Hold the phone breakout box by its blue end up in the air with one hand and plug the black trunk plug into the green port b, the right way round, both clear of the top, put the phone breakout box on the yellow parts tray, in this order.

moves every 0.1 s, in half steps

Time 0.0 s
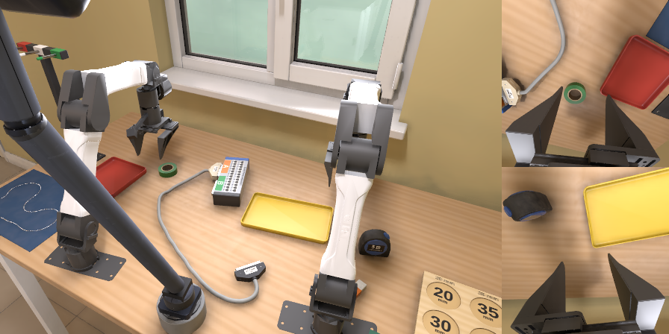C536 R561649429498600497405499530075 L421650473500600499404501530075

hold
R495498505506492499500 L510500500500490500500
R487494513515480497500 L525500498498476502475
R478490524526464496500 L541500499500458502500
R470484532536454494500 L555498502499444504500
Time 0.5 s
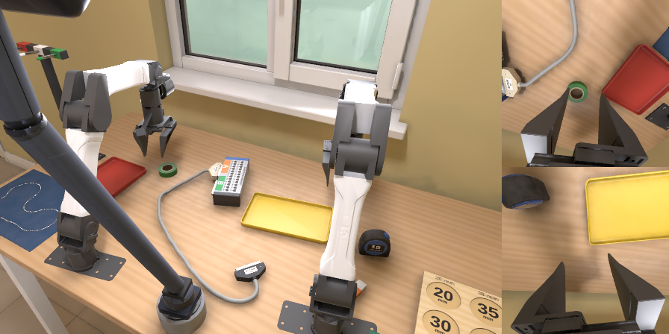C536 R559649432500600507401499515075 L426650473500600499401500511050

R467480538541448493500 L561500504499436504500
R467480538541446491500 L565502504499434504500
R465484537541444491500 L565506504499432504500
R463486535541444491500 L562508506499432504500
R461486534541444491500 L561512512502432502500
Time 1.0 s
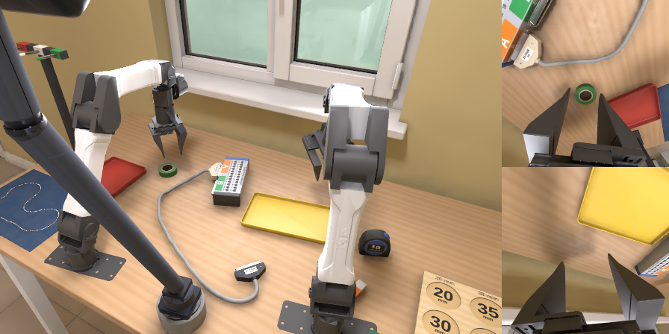C536 R552646441497593538404508474075 L440650474500600499409499458050

R461486536541444491500 L564514517504432501500
R459486534541446489500 L565518519504432501500
R458486531541446489500 L563520520502432500500
R456484529541446489500 L556528517502432502500
R456484529542446487500 L551536512499432504500
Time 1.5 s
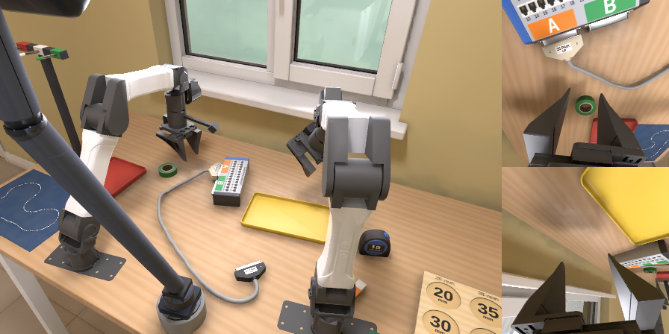C536 R544643449484577561424530442075 L454654477500600500445500416050

R455484527542446485500 L546540506497438503500
R453484524542448485500 L538540505497446503500
R456484521540452487500 L530534505497456503500
R459486517536458488500 L523528505500468502500
R466486513529466488500 L514522501500480502500
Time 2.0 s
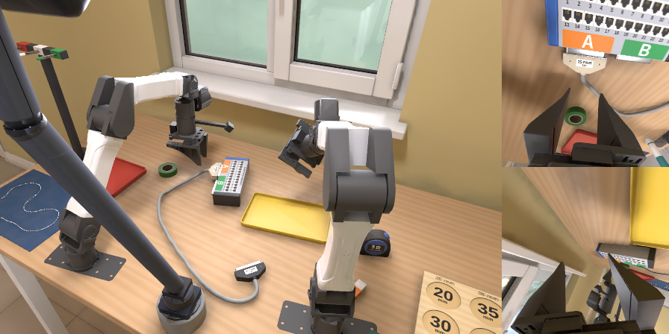C536 R535641454467560573453556432075 L461659479499600500479500402050

R473488508525474491500 L508518500498490502500
R481490504515482495500
R485494501509490498500
hold
hold
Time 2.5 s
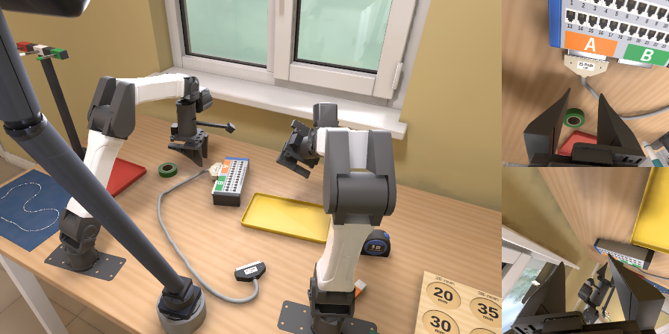C536 R533640455462555574460563433075 L462660479499600499482499402050

R494494499504496499500 L504512499
R489492502509492498500 L511520498498500498500
R483490502515486495500 L516532500499500496500
R478488505522480493500 L521548499501500494500
R472486506525474491500 L521558499501500494500
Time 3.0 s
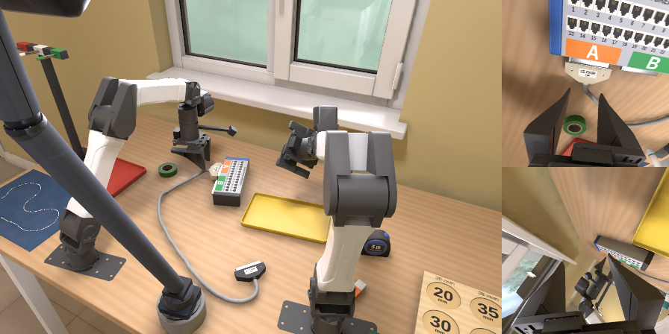C536 R531639456458550576468570436075 L464664479502600501482501402050

R468484507527472490500 L517560498
R466486505527472490500 L511552498
R467496503527472490500 L507542497
R467502503525472489500 L505534495498500500500
R467500503525472489500 L509522496
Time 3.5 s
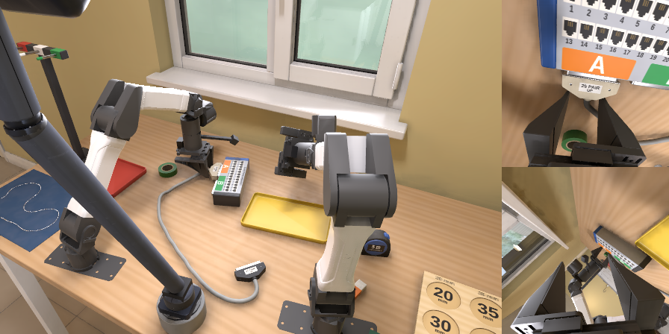C536 R525637458446539575487584447075 L466672480504600502481503402050

R467498503525472489500 L515510495498500500460
R467500501525472489500 L517506496498500500460
R466504498525472489500 L518504500500500498462
R464502496527472490500 L518502500
R464500496527474490500
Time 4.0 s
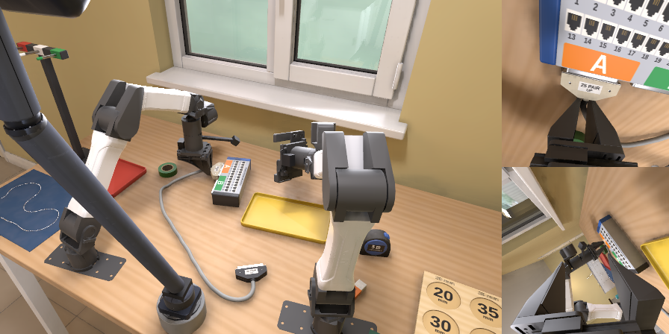C536 R519635458435528570504594466075 L466672480502600502484503401012

R466498496527474490500 L517504496498504498500
R466500496527474490500 L517500496499504496500
R466500494527474490500 L520476501502506492500
R467502492527474490500 L522450503505508487500
R469502493525478491500 L526430504506508481500
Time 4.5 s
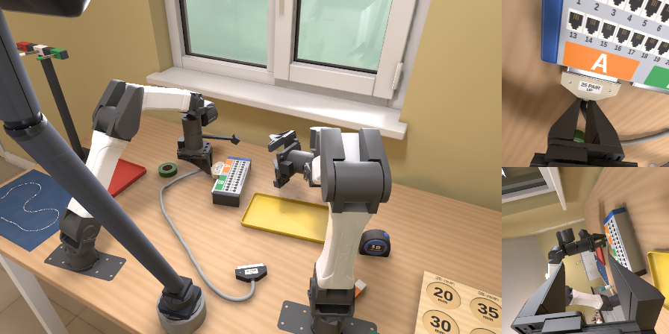C536 R512633458424519562516598489075 L466671480503600502484502401012

R473504492522480495500 L530412503505508477500
R479506493515484495500 L534392502507508469500
R483506494511488496500 L537378500506508463500
L535380500507508461500
R491506496 L532384503506506463500
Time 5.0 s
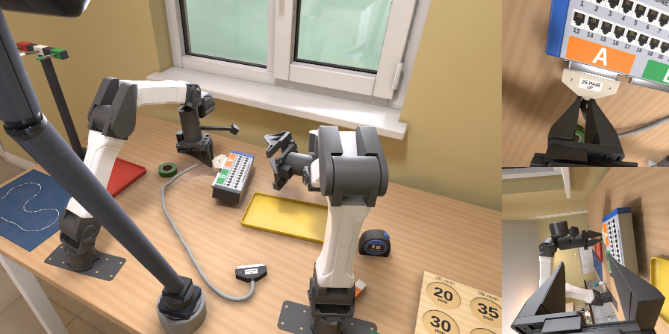C536 R509632458420515558519598501075 L468661479512599501482503402012

L530396505506504464500
L530408505506504466500
hold
hold
hold
R489502514502498500500 L523424491503506470500
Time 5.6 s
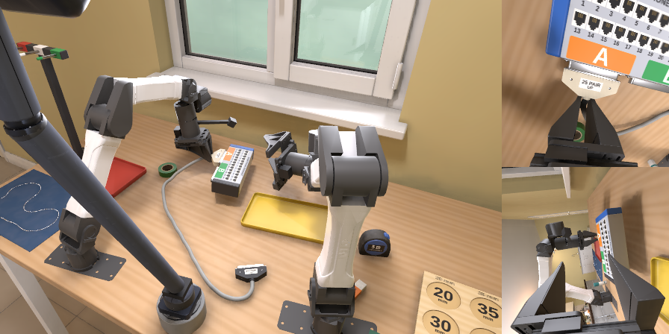C536 R509632458420515558519598501075 L468658480516599500482503402012

R483498531 L515418481498508465500
R473498545 L508406473496512456500
R469494548504498501500 L509396469495514450500
R467496544 L511394470497514450500
R469500538504498501500 L512398472498512452500
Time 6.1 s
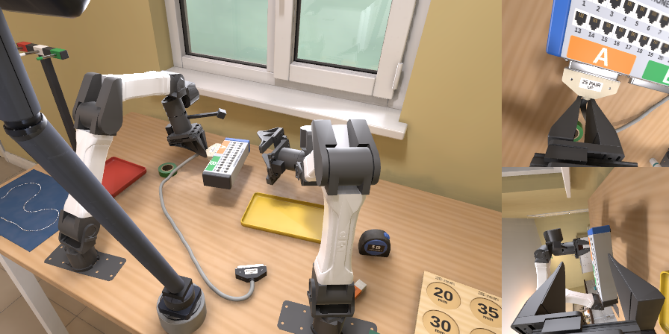C536 R504633465419514557519598502075 L465650477530595495477502403012

R475502529 L514408474500510457500
R481502522502498500500 L515418479499508461500
R488500516 L519426482
hold
hold
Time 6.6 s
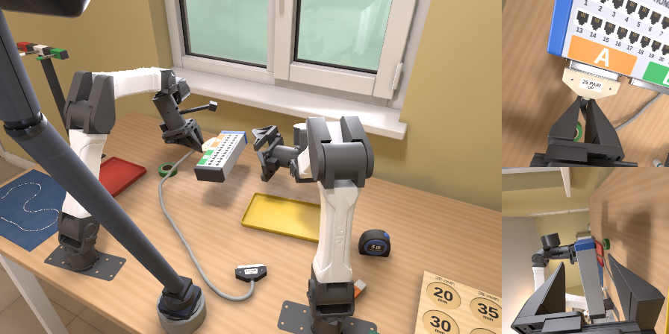C536 R501634469418514556519598503075 L463646475539592493474504404012

hold
R481502510502500502500
R464506514501500504500
R446510521501500506500
R437510525500502508485
R433512532499502506500
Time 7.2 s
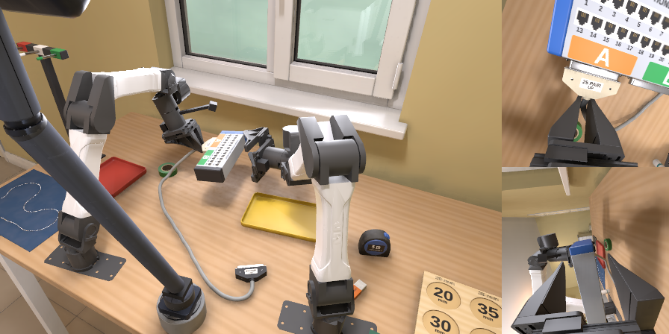C536 R493636472418512556516599502064 L463646475539592493474504404012

R434514536497500503500
R443510536
R449508534
R461508526
R469510520
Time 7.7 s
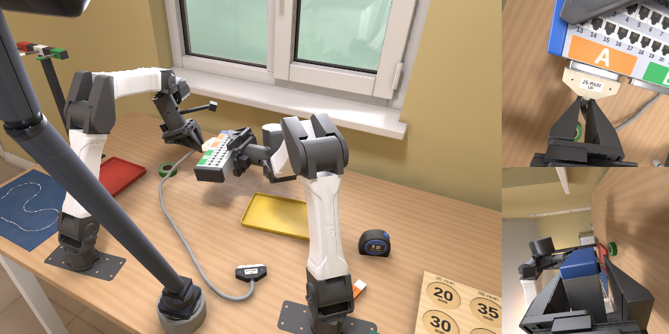C536 R481637479418511556514599502060 L463646475539592493474504404012

R481510512
hold
R490508506
R490510506496502499460
R490510506496502499460
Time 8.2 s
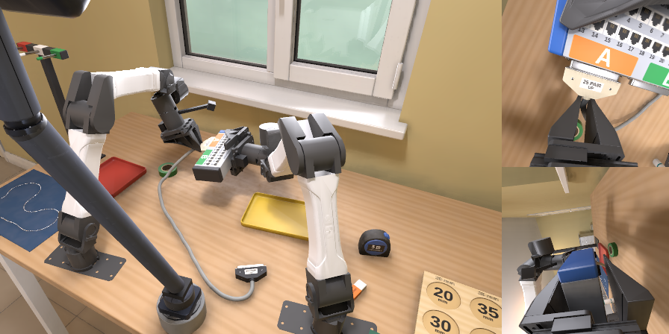C536 R480638480418511556514599502051 L463646476538592493474504403012

R490508506498502500460
R493516503494502499460
R495516503494502499490
R495518503494502499490
R495518503494502499490
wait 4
R493492505502502502500 L522450483499504479500
R492468506509500504500 L514464485499502485534
R492444506515500507500 L507478489498502491500
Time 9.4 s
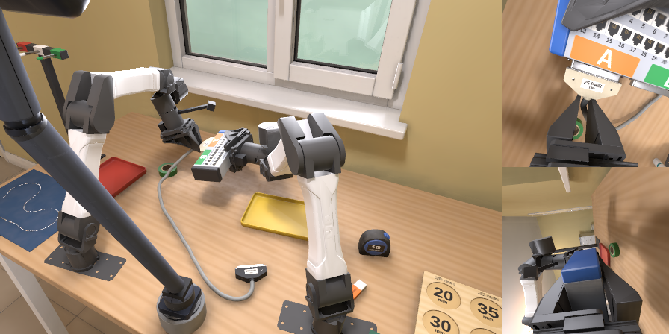C536 R479636479417510555514599504042 L462646477538592495475505403025

R494424509521502509500 L497482485497502495500
R503418515523506509500 L492454482497504497500
L490414481501508494500
L491376465514518491500
R509438512517506508500 L497356440528530486500
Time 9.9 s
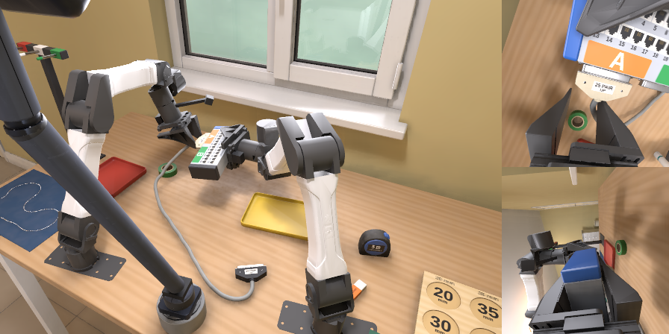C536 R477630479415504553511599510042 L459640478535594499474509404046

R529448515511508505500 L506358401538542486500
R553452520505514503500 L521366363541552489500
R579472532500522502500 L538394324536560494500
R591488541496526501500 L553434305529564498500
R597498551 L569476276511568505500
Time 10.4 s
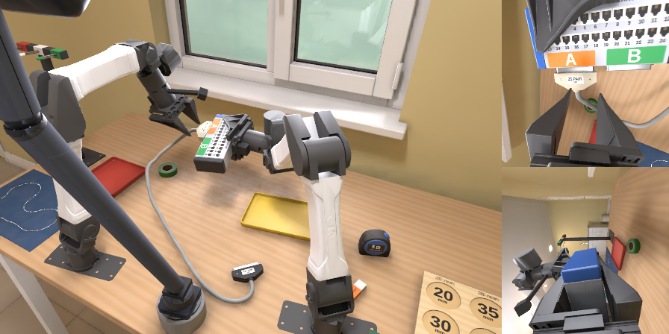C536 R482623479414500551509598515042 L463620461535591524448540424046

R582478537502526502500 L553514301511556515500
R553454520 L531542345515540524500
R530440511 L527556363519536525500
R517430506521504505500 L533562372523534526500
L539564373525532526500
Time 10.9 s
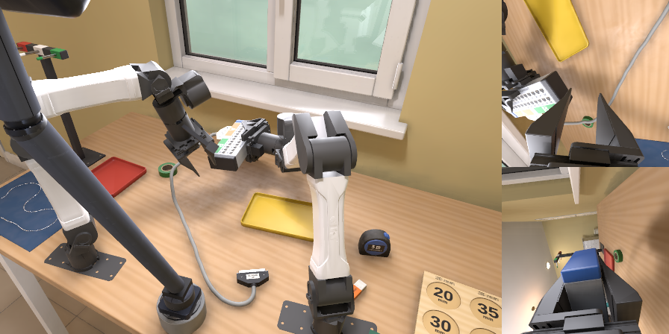C536 R493629484420507560513599505042 L474629421528593523419536454046

L544558377526530522500
L548558380528530523500
L550566380528528523500
L553570383528526523500
L558572388524522520500
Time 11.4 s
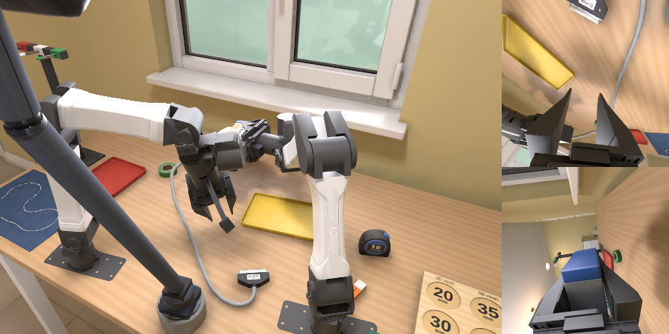C536 R493630484420508560513599504042 L485643393518591537405526482046

L560574397522518519500
L555576412518514519500
L545574430514510518500
L534564450509506514500
L526550467508502512500
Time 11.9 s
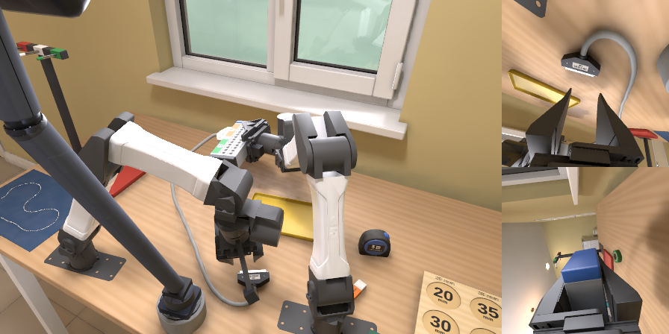C536 R493630484421508560513599504042 L497659375511588546401515495046

L514532483
L508516494
hold
hold
hold
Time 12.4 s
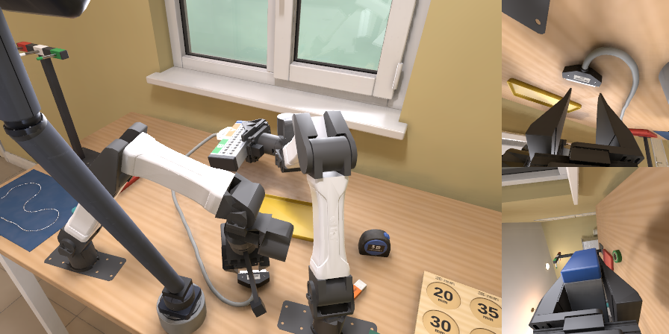C536 R493630484421508560513599504042 L499662372509588547401512495046

L509514486496502501500
L519522471489504502500
L523532462483504502500
L523538462483504502500
L514546476489502504500
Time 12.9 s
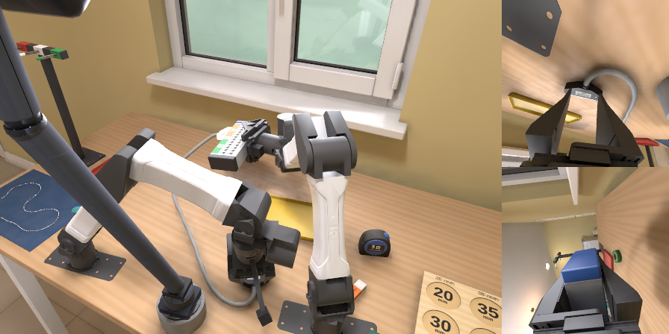C536 R493630484421508560513599504042 L502667367508592539401511496046

L503550495495500505500
L498542500
L495534503501500504500
L499522514507498504500
L502518525516498504460
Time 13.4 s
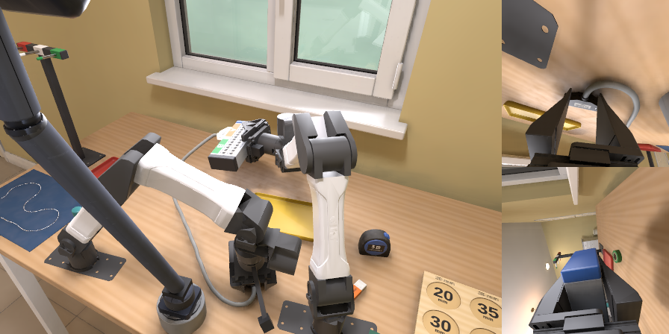C536 R493630484421508560513599504042 L503671367508592539401510495046

L502518525520498504460
L501518523520500504460
L505516515512498501475
L509516512509498498500
hold
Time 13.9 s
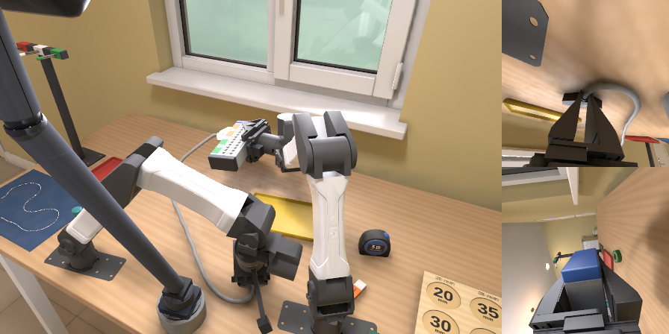C536 R493630484421508560513599504042 L502672368506589545400508496012

hold
hold
R500430498523502507500 L504478519502500498500
R497436495521504507500 L497440532498502498500
R498428491523502505500 L475414548492514500500
R492412488526500504500 L449396554487526503500
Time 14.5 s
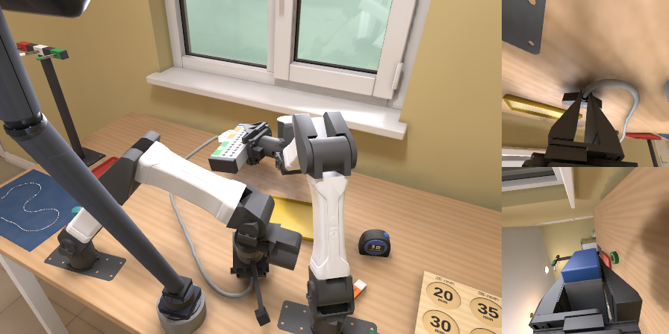C536 R494633483422510562514599502042 L500667373505590543400506499012

R488394479 L426390557482538506500
R486380470 L416394555482542506500
R484366462529496507500 L408406555485548505500
R484356455529494507500 L401416556487552505500
R481356447529494507500 L397424557487556501500
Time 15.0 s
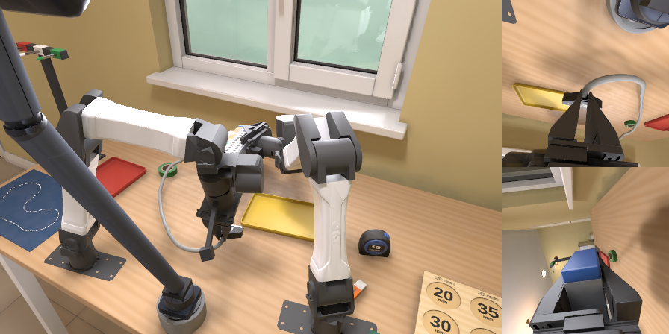C536 R494630479424514564517599499042 L483644384514596526405506532012

R480360442527492506500 L397430555488558497500
R480366436525492506500 L398438551494560492500
R479370432 L405446548496564489500
R478374425525490506500 L414456544501564486500
R478378423525490506500 L423466542504562484500
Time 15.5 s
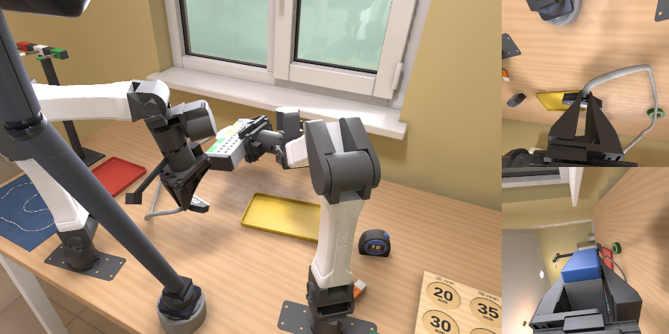C536 R494620468426516566520598499042 L462631394530595507431516571012

R480384424523490507500 L433474540508562483500
R478390423523488507500 L442478540510562482500
R478396423 L448482538513562480500
R478402423523486509500 L457484537513560478500
R480410426521486509500 L473486539516560475500
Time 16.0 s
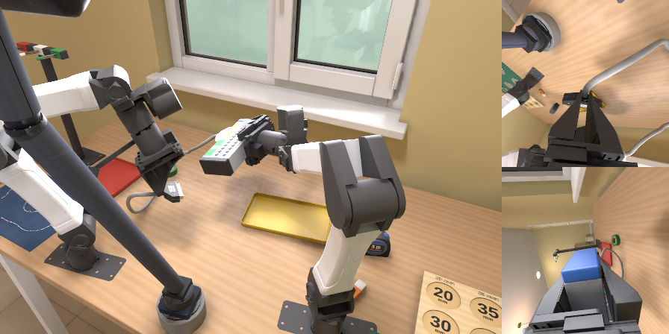C536 R495613454428519567524597499042 L448626400542590491474522594012

R481414430521486509500 L490484543519560471500
R480420436521486509500 L509482551522560466500
R476424441519486508500 L526476559525558461500
R475428447 L538474566526556457500
R475428455 L549472573527554453500
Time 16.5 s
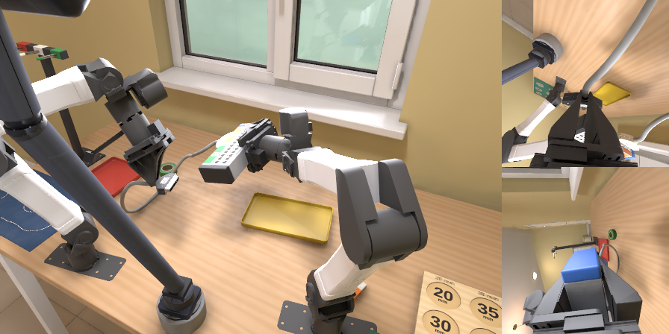C536 R497611444429522567527596497042 L446623407552582475520517597012

R475428464 L553476576527548453500
L551482575526542457500
L546486570523532462500
R472430479 L541488563521524470500
L534488551520516476500
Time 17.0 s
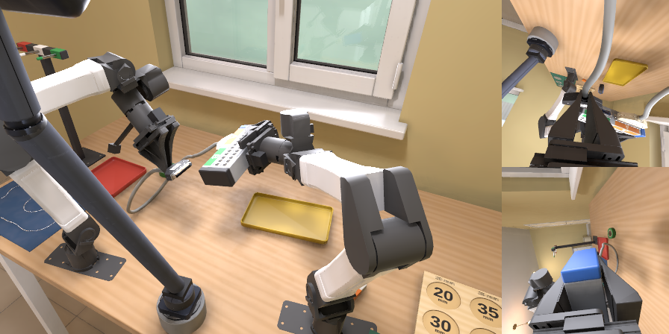C536 R497611442429522567527596497042 L452621416562569463547505588012

hold
hold
hold
hold
R465416474524480514500 L527492525522506484500
R457404466526474514500 L535492518525508481500
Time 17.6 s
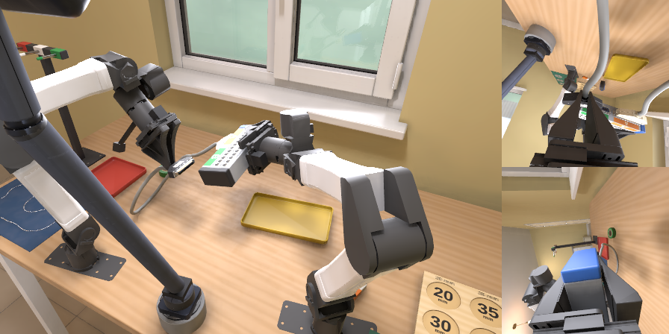C536 R496611442429521567527596498042 L454621417564567463549501587012

R450402458524470514500 L545494520530506476500
R449404456523468516500 L546494523532506475500
R449402456523468516500 L546492523530506474500
R452400456525470516500 L542490522528506476500
R456402459523472516500 L534490520525506481500
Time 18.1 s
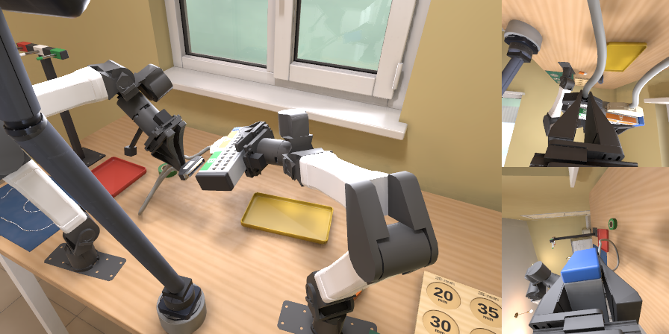C536 R492610438424522561527596500042 L461621417571563468550487585012

R457404462523472516500 L529488519522504483500
hold
L518490520
hold
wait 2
L521490515
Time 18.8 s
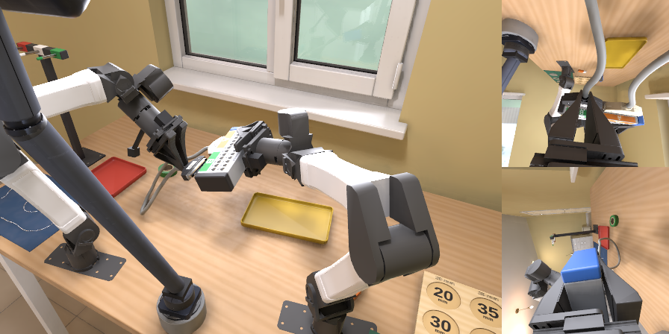C536 R491609437422522559527596500042 L462621417572562469551484585012

L526488510514502491500
L524488510
hold
hold
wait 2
L525490518511502488500
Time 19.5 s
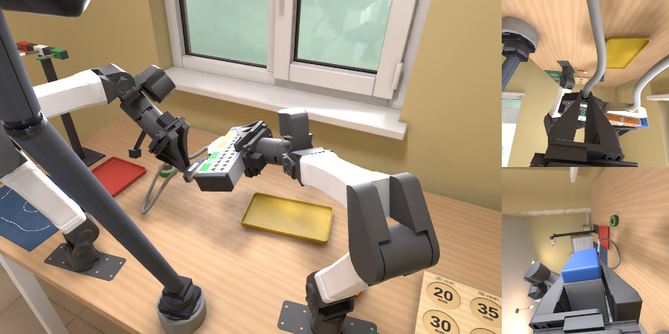C536 R491609437422522559527596500042 L463621415572562468551485585012

L533490516509502488500
L538484521511502486500
R467412472 L541478526516504483500
R465412472 L540472532519504482500
R462412469521478517500 L545466537519506478500
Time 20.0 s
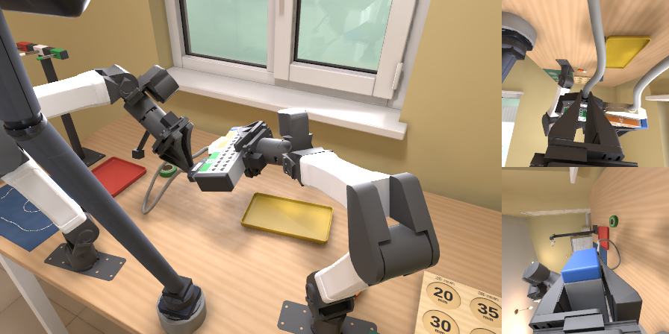C536 R492609437423522560527596500042 L465621416572561468550486586012

R459412466521474517500 L548462540520506476500
R453412463 L551460536522506474500
R452412460518470519500 L546452531524500475500
R450414460 L543446526526494477500
R449414462 L544440524526492477500
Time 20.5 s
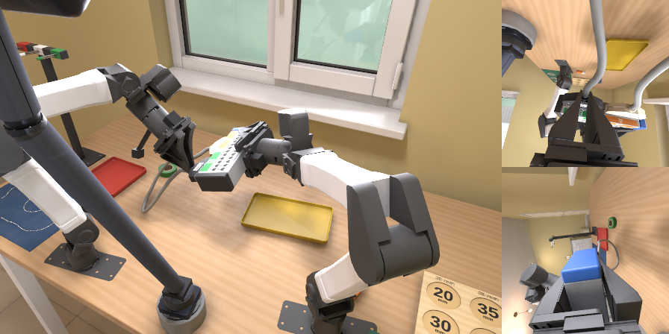C536 R492610437423523560528596499042 L466621416571564470547488587012

R449414462 L544436522524492475500
R453416465 L547432519523494472500
R454416467521472517500 L550428513523496470500
R457418472519476517500 L557424511522502466500
R461418475519478517500 L562420508519510459500
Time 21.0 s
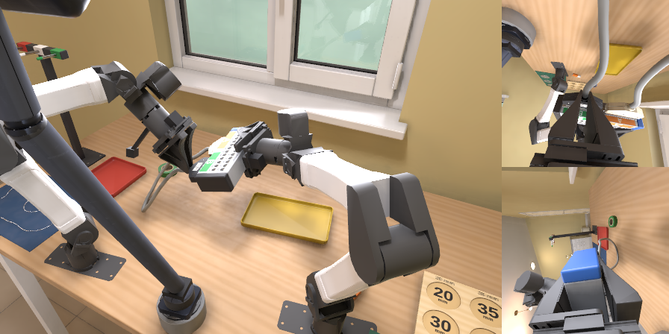C536 R492610437423523559528596499042 L465619414570568476541490591012

R462418477521480515500 L564420506518516457500
R462420479 L565418502516516455500
R464420479
L565418502
hold
L565418502516518455500
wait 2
R463424481519482515500 L574410498518522447500
R463426483 L583400494518528438500
R462428485519484515500 L591392490517534432500
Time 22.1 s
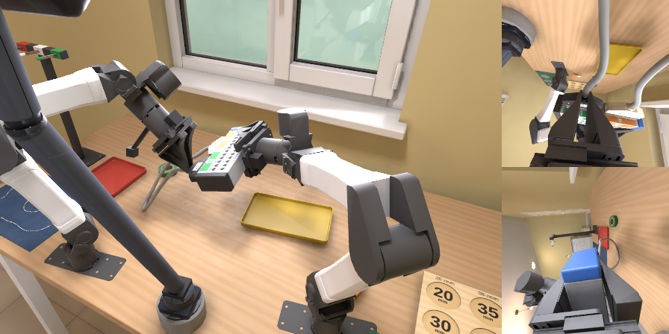C536 R492609437423522559527596500042 L466619414570567476541489590012

R464432486518484512500 L597382487517538426500
R464436488518486512500 L603372480518542420500
R463442490516486512500 L607362473519546414500
R463444490 L612350468518550410500
R463448492516488510500 L618336461520554404500
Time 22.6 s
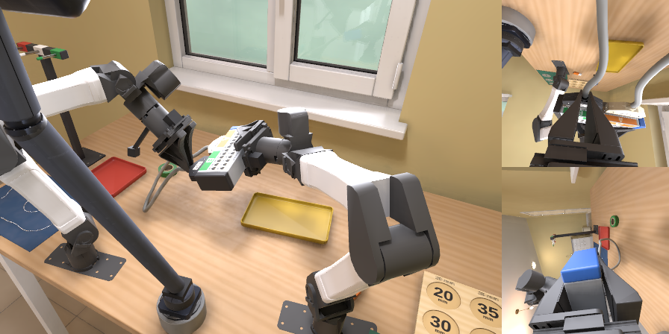C536 R491609437423522559527596500042 L467618415572565475543487589012

R463452494514490509500 L622318450520562394500
R462456495 L628300441520570384500
R462460497512492509500 L630288431520574377500
R461462499 L632278425520576375500
R461464499 L637270422522578374500
L643262422525580372500
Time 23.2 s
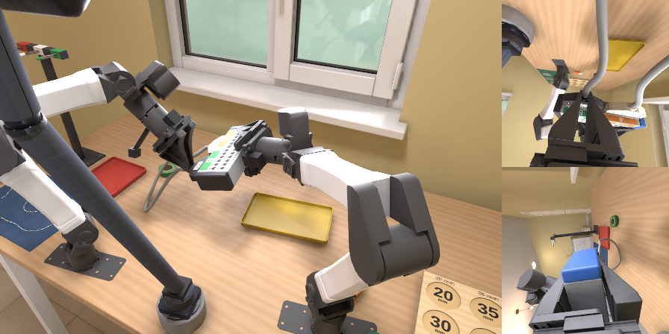C536 R491609437423522560527596500042 L468618414573563474543486589012

R461466499513492507500 L644256418525582370500
L646252416524582368500
L644252416524582368500
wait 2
R462460497512492509500 L632274432524572378500
R462456495514490509500 L628296443523564390500
R463450494514488509500 L623318456521556400500
R463446492516488512500 L616338467520548410500
R464440488516486512500 L608360477520542420500
R464436486518486512500 L597380487518534430500
R465432484518484512500 L587400495518528440500
R466428480519482515500 L577418503517522451500
R466424478 L566434509516516458500
R466420476521480515500 L554450516515512469500
R467418474 L542464522516506477500
R468414470521478515500 L531480527516502485500
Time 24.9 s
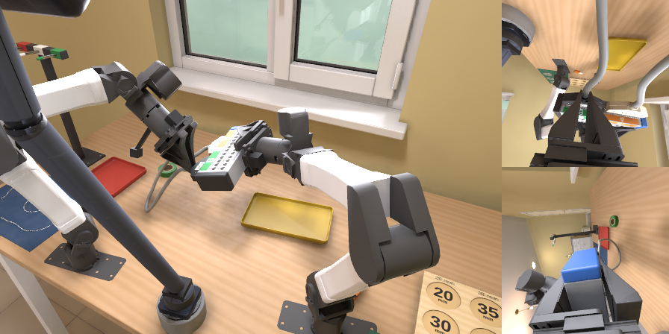C536 R492609437423522559527596500042 L467619414572565474544488589012

R468410468523476517500 L517494533516498493500
R466408468 L507504534514494501500
R466406468 L505506534514494501500
L507502532
R466408470 L520490529514498493500
R465412472523478516500 L531480526516502485500
L533476526516502483500
hold
L531478527
hold
R467410472 L529478525516502485534
R476402480527486516500 L519486517508500492500
R486392489531492515500 L510492509503498497500
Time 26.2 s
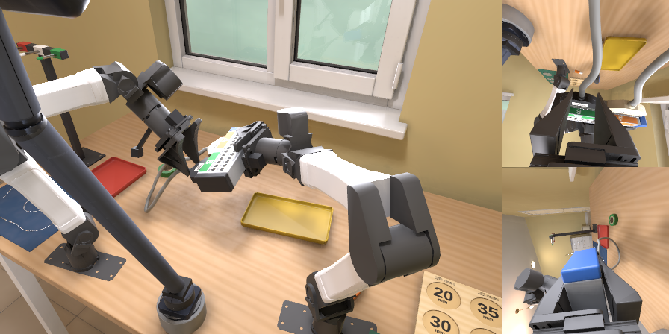C536 R491609436422522558527596500042 L467619414572565473544488589046

R494390492 L505496503500498500500
R494390492533496516500 L503492507
L490474506500500498500
L481458512
L497456540498498498500
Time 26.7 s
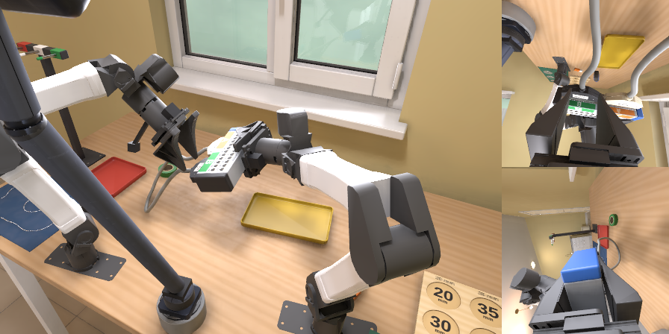C536 R491609437422522559527596500042 L465614416572564474543488589046

L521466570499494496500
L538480585499494494500
L538488578501494494500
L531490560501496494500
L525490545
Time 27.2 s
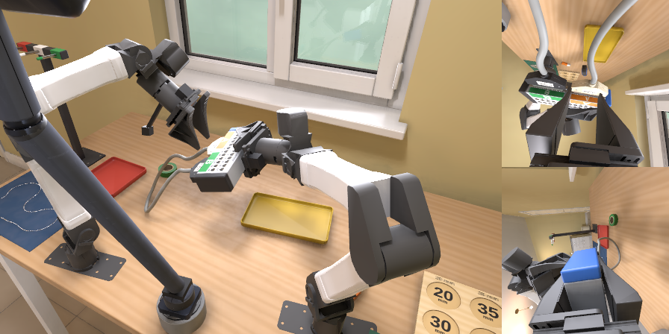C536 R491609437422522559527596500042 L472611432575562477539486591046

R494390492533494516500 L516492528501498496500
hold
hold
hold
R492390492 L504508501498498500500
L503522497498496502500
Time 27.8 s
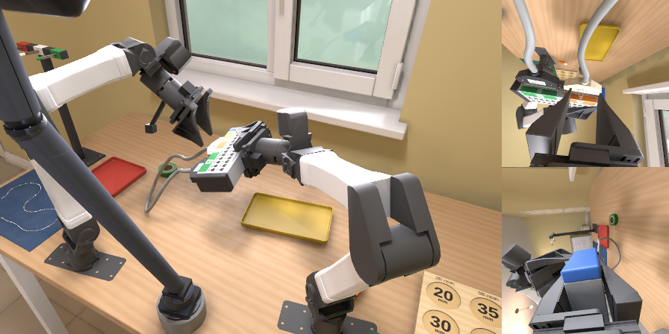C536 R491609436422522559527596500042 L474611434576561478538486592046

L504536499
L504540499
L509534498
L509528496502498498500
L509520498
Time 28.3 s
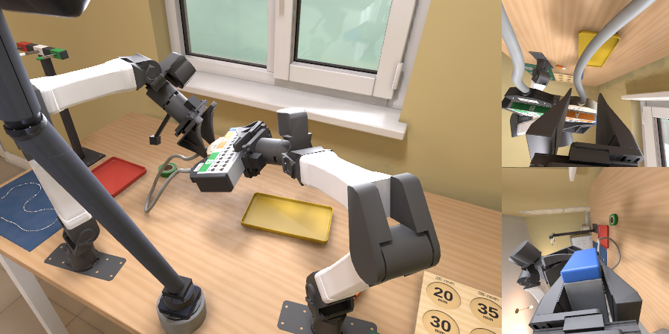C536 R491609437422522559527596500042 L475620434576562479536488592046

L507514497
L513504499
L518496500502500498460
L520494501500500498460
L523492499501502496460
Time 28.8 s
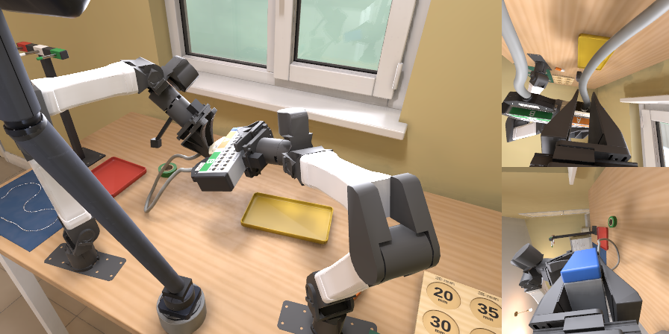C536 R493610437424523560528596499042 L476622434574563480535489593017

L524486501501502494477
hold
L523486499502504492500
hold
hold
L523486499502504490510
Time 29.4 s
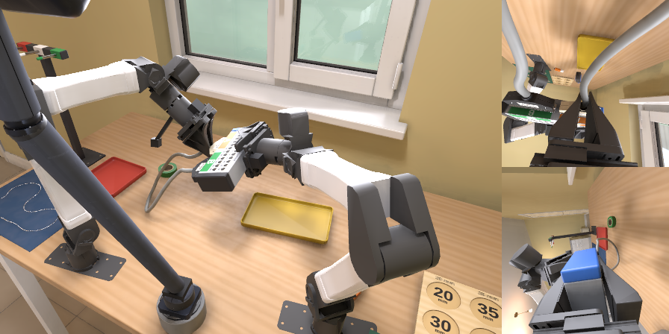C536 R493610437424523560528596498042 L476622434574564480534489593013

L523486499502504490506
hold
R484384490
L520488492499508485500
L517486487493508476500
L516486485489510467500
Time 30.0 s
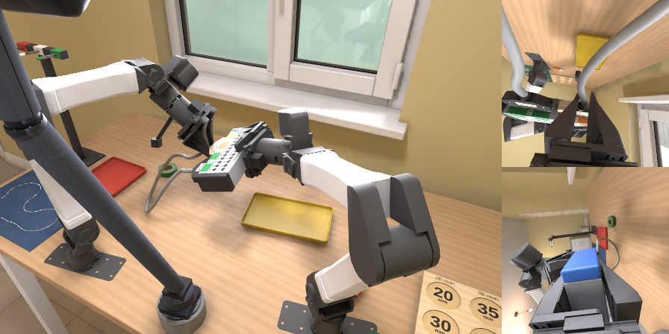C536 R492610437423523560528596498042 L476621434576561480534489593018

L516486485488510462500
L516486485489510467500
L514484485492510473500
hold
hold
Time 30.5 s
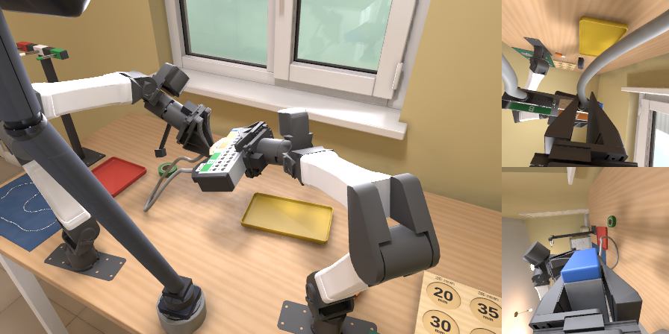C536 R492610437423523560528596498042 L477622434585547474534490593018

L511484488
L511484488498508489482
hold
hold
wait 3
R484408490528492512500 L513472489501508486500
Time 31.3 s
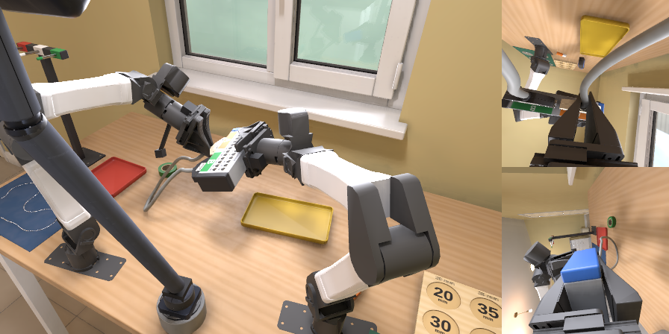C536 R493610437424524560528596498042 L477622433585546474534491593012

R487434493521492509533 L513462487500508482500
R489458493513494505500 L513460487
R495480493506496501500
R515494487502498500500
R536502477498500500500
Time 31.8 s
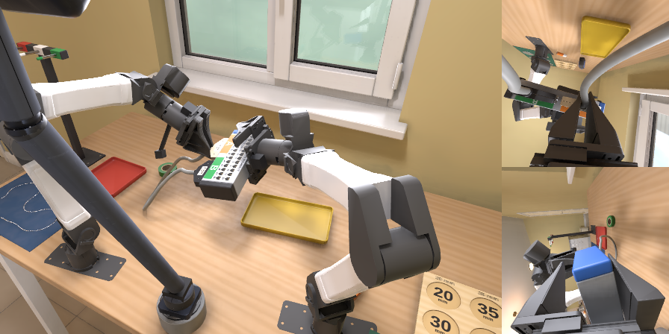C536 R494610436424525560529596498075 L477622433585546473534491594012

R555504463
R572506455498500500500
R588514463494508501500
R601518480489520504500
R612518513484534507500
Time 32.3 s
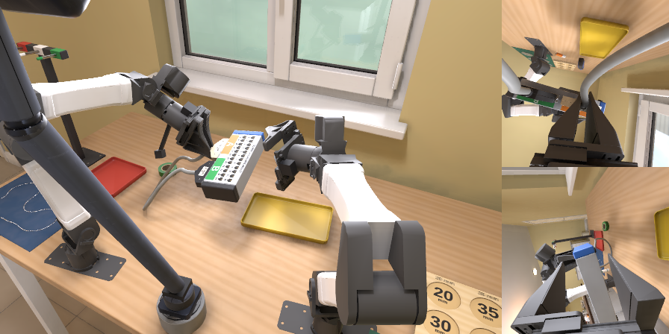C536 R514611430429525566527596493075 L477622434584547474534491594012

R616514541484544509500
R602512548484544509500
R586504544488538508500
R568498534494530507500
R553496526497524503500
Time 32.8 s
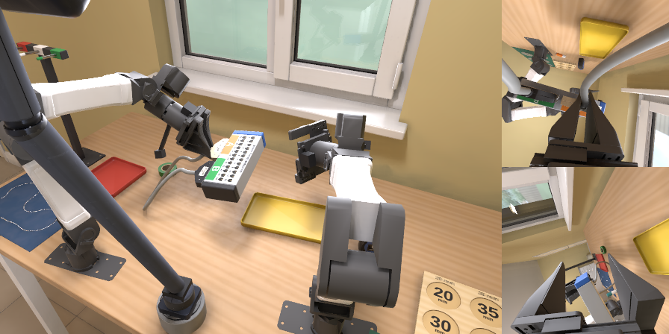C536 R533615438449531580516595474075 L477622434584547474534491594012

R533492518500514502500
R518490510
hold
hold
R526488510502512500500 L519444480501506476500
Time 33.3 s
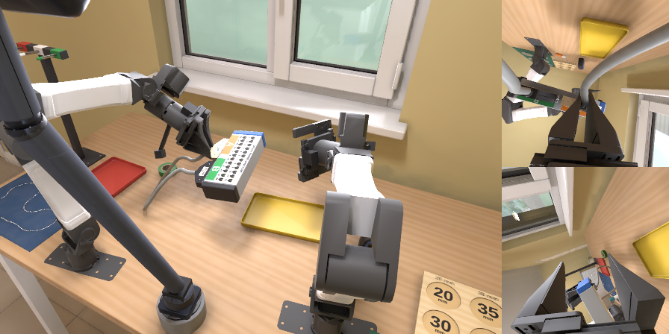C536 R536616440452531582515595473075 L477622434584547474534491594012

R552486516502520500500 L524434475504500474500
R578484520502530500500 L529426474504492472500
R596482520502536500500 L530418474504486472500
R605480518502540500500 L534414477503480470500
R610480513502542502500 L540410476501476467500
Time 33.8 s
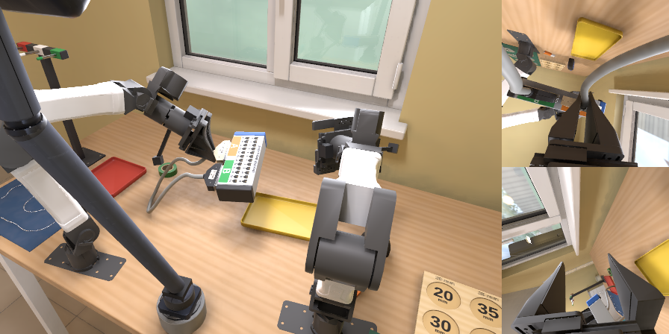C536 R555615443473532591507595469075 L479623432587549491515493599012

R609480506503542503500 L544406477500472463500
R611482501503542503500 L548402476499472461500
R610484496504540501500 L550396477499470459500
R609484492504540501500 L557388476500470457500
R599484490504536501500 L563380477498468454500
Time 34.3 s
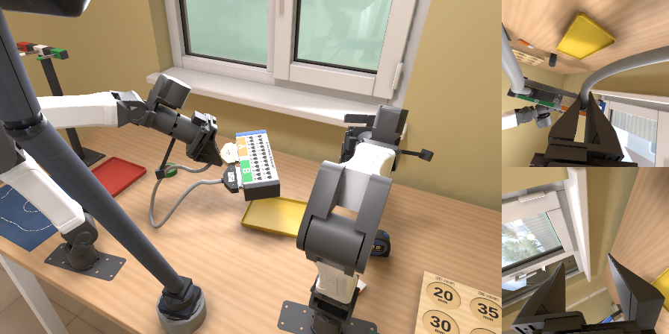C536 R578614442502532595495595469075 L483623428585550515484498599011

R585484487504532501500 L570374479497468452500
R566484488504524501500 L573378478495466452500
R551486491502518500500 L577384478495466452500
R532486495502512500500 L579388477493464451500
R519488498 L581394475491462451500
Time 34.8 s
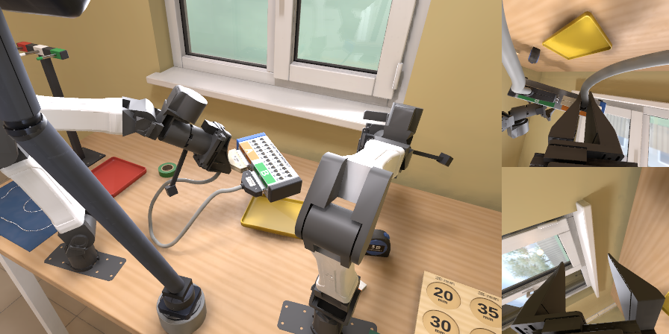C536 R589612439515531594489595470075 L488625423575555537455503589011

L583400476489460450500
L588410475487460450500
L590420475487458450500
L590430475487458450500
L592442476489456450500
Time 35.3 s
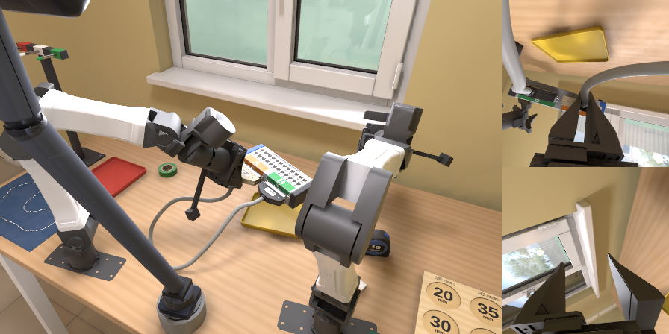C536 R589613439515531594489595470075 L494633416560560552431507572011

L594452476488456452500
L594464476488454452500
L594470476490454455500
L595476480492452455500
L596478483493452457500
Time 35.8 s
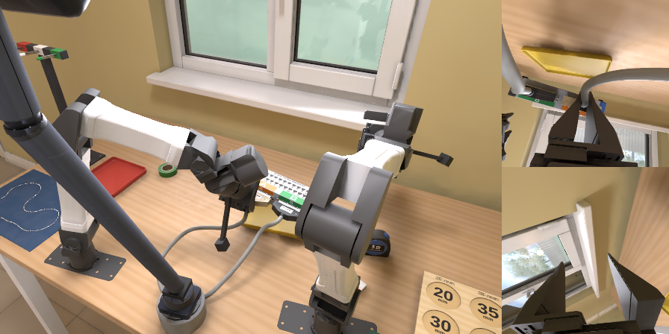C536 R589612439515531594489595470075 L502647408542567561413510548011

L592472490498456456500
L587466495501462457500
L579454504505468458500
L574446509509472459500
L568436515511476459500
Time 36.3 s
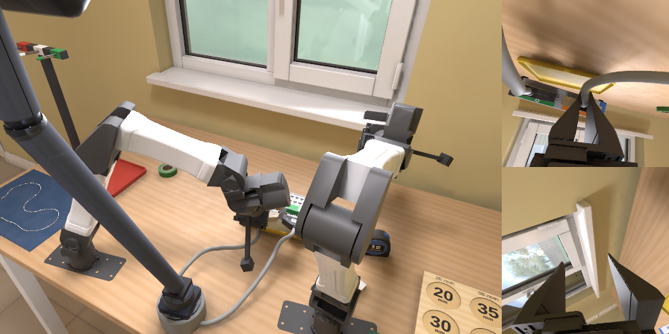C536 R589612439515531594489595470075 L508656403530571563406511532011

L561428520514482458500
hold
L556422523
L558422525
L562426535514480458500
L567430546514474456500
L576436554516470455500
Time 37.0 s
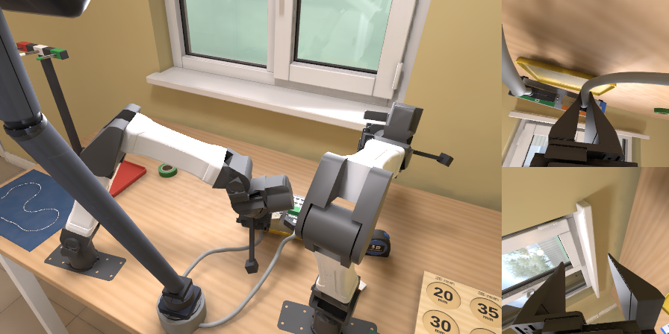C536 R589612439515531594489595470075 L509658404528572564405512528011

L578438563516466455500
L580442563516468455500
L575448556518472455500
L559462546519478461500
L543476534517484469500
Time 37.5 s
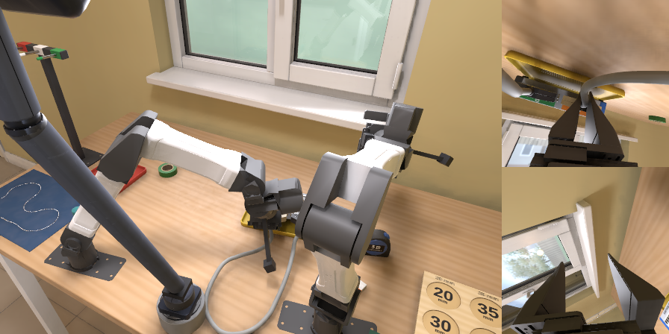C536 R589612439515531594489595470075 L514663409523571566403516517011

L530486521516490477500
L522494511512492482500
L511508507509494490500
L503524503505496495500
L498532500502498498500
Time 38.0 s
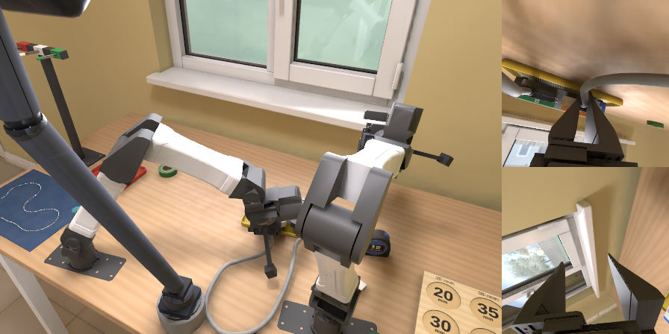C536 R589612439515531594489595470075 L514668407524572565403517516011

L496534499502498500500
L498532502
L497528503504496501500
L497526503
hold
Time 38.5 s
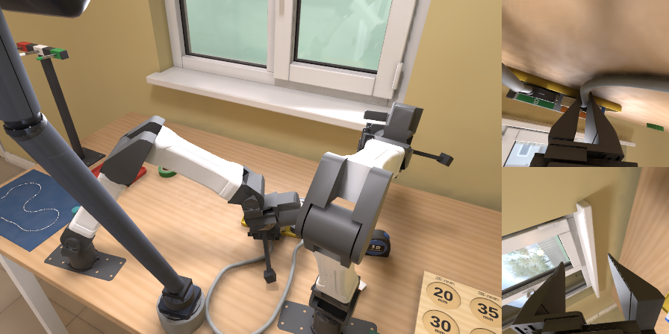C536 R589612439515531594489595470075 L514671406524571566403518517011

hold
L497526503502496502532
hold
hold
hold
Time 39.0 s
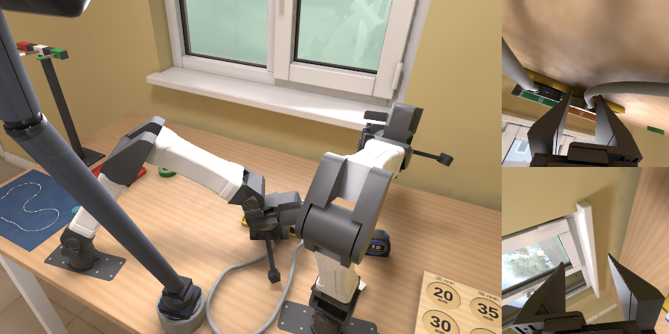C536 R589612439515531594489595470075 L517670406526571566404522516043

L483510504504500509500
L489476502505498505500
L492446500506498501500
L497420493
L495404485501506496531
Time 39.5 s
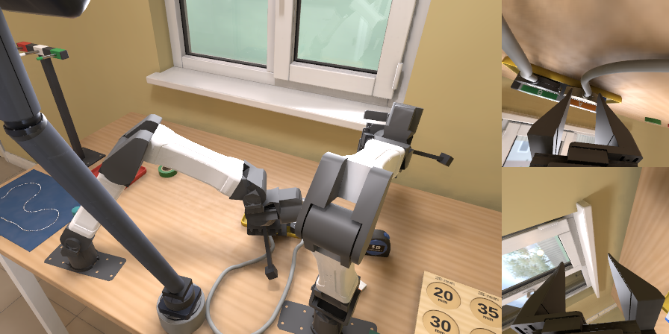C536 R589612439515531594489595470075 L514664406523570567403517516046

L486392478497512495500
L472392477497516497500
L456404478498518500500
L452418479498518502500
L451432483500518502500
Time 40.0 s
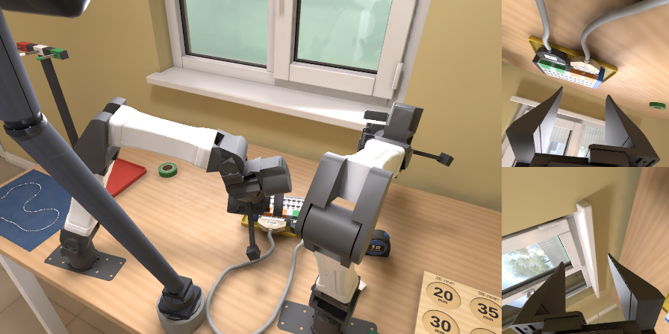C536 R589612439515531594489595470075 L507644402532571563405518527074

L456448486499516504500
L463464490499512504500
L473476492
L481486494500506502500
hold
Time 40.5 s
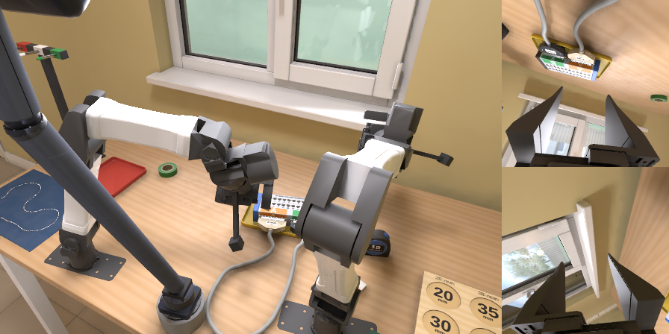C536 R589612439515531594489595470075 L502638401534571562407517533074

hold
hold
hold
hold
hold
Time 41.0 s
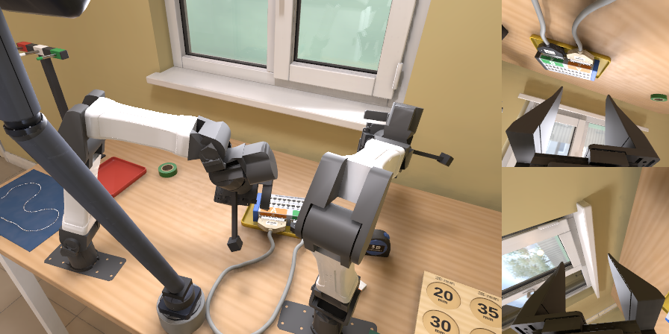C536 R589612439515531594489595470075 L502638401534571562407516533074

hold
hold
hold
hold
hold
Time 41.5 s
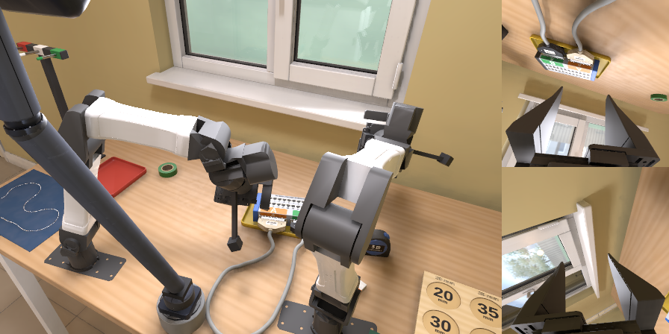C536 R589612439515531594489595470075 L502638401534571562407516533074

done
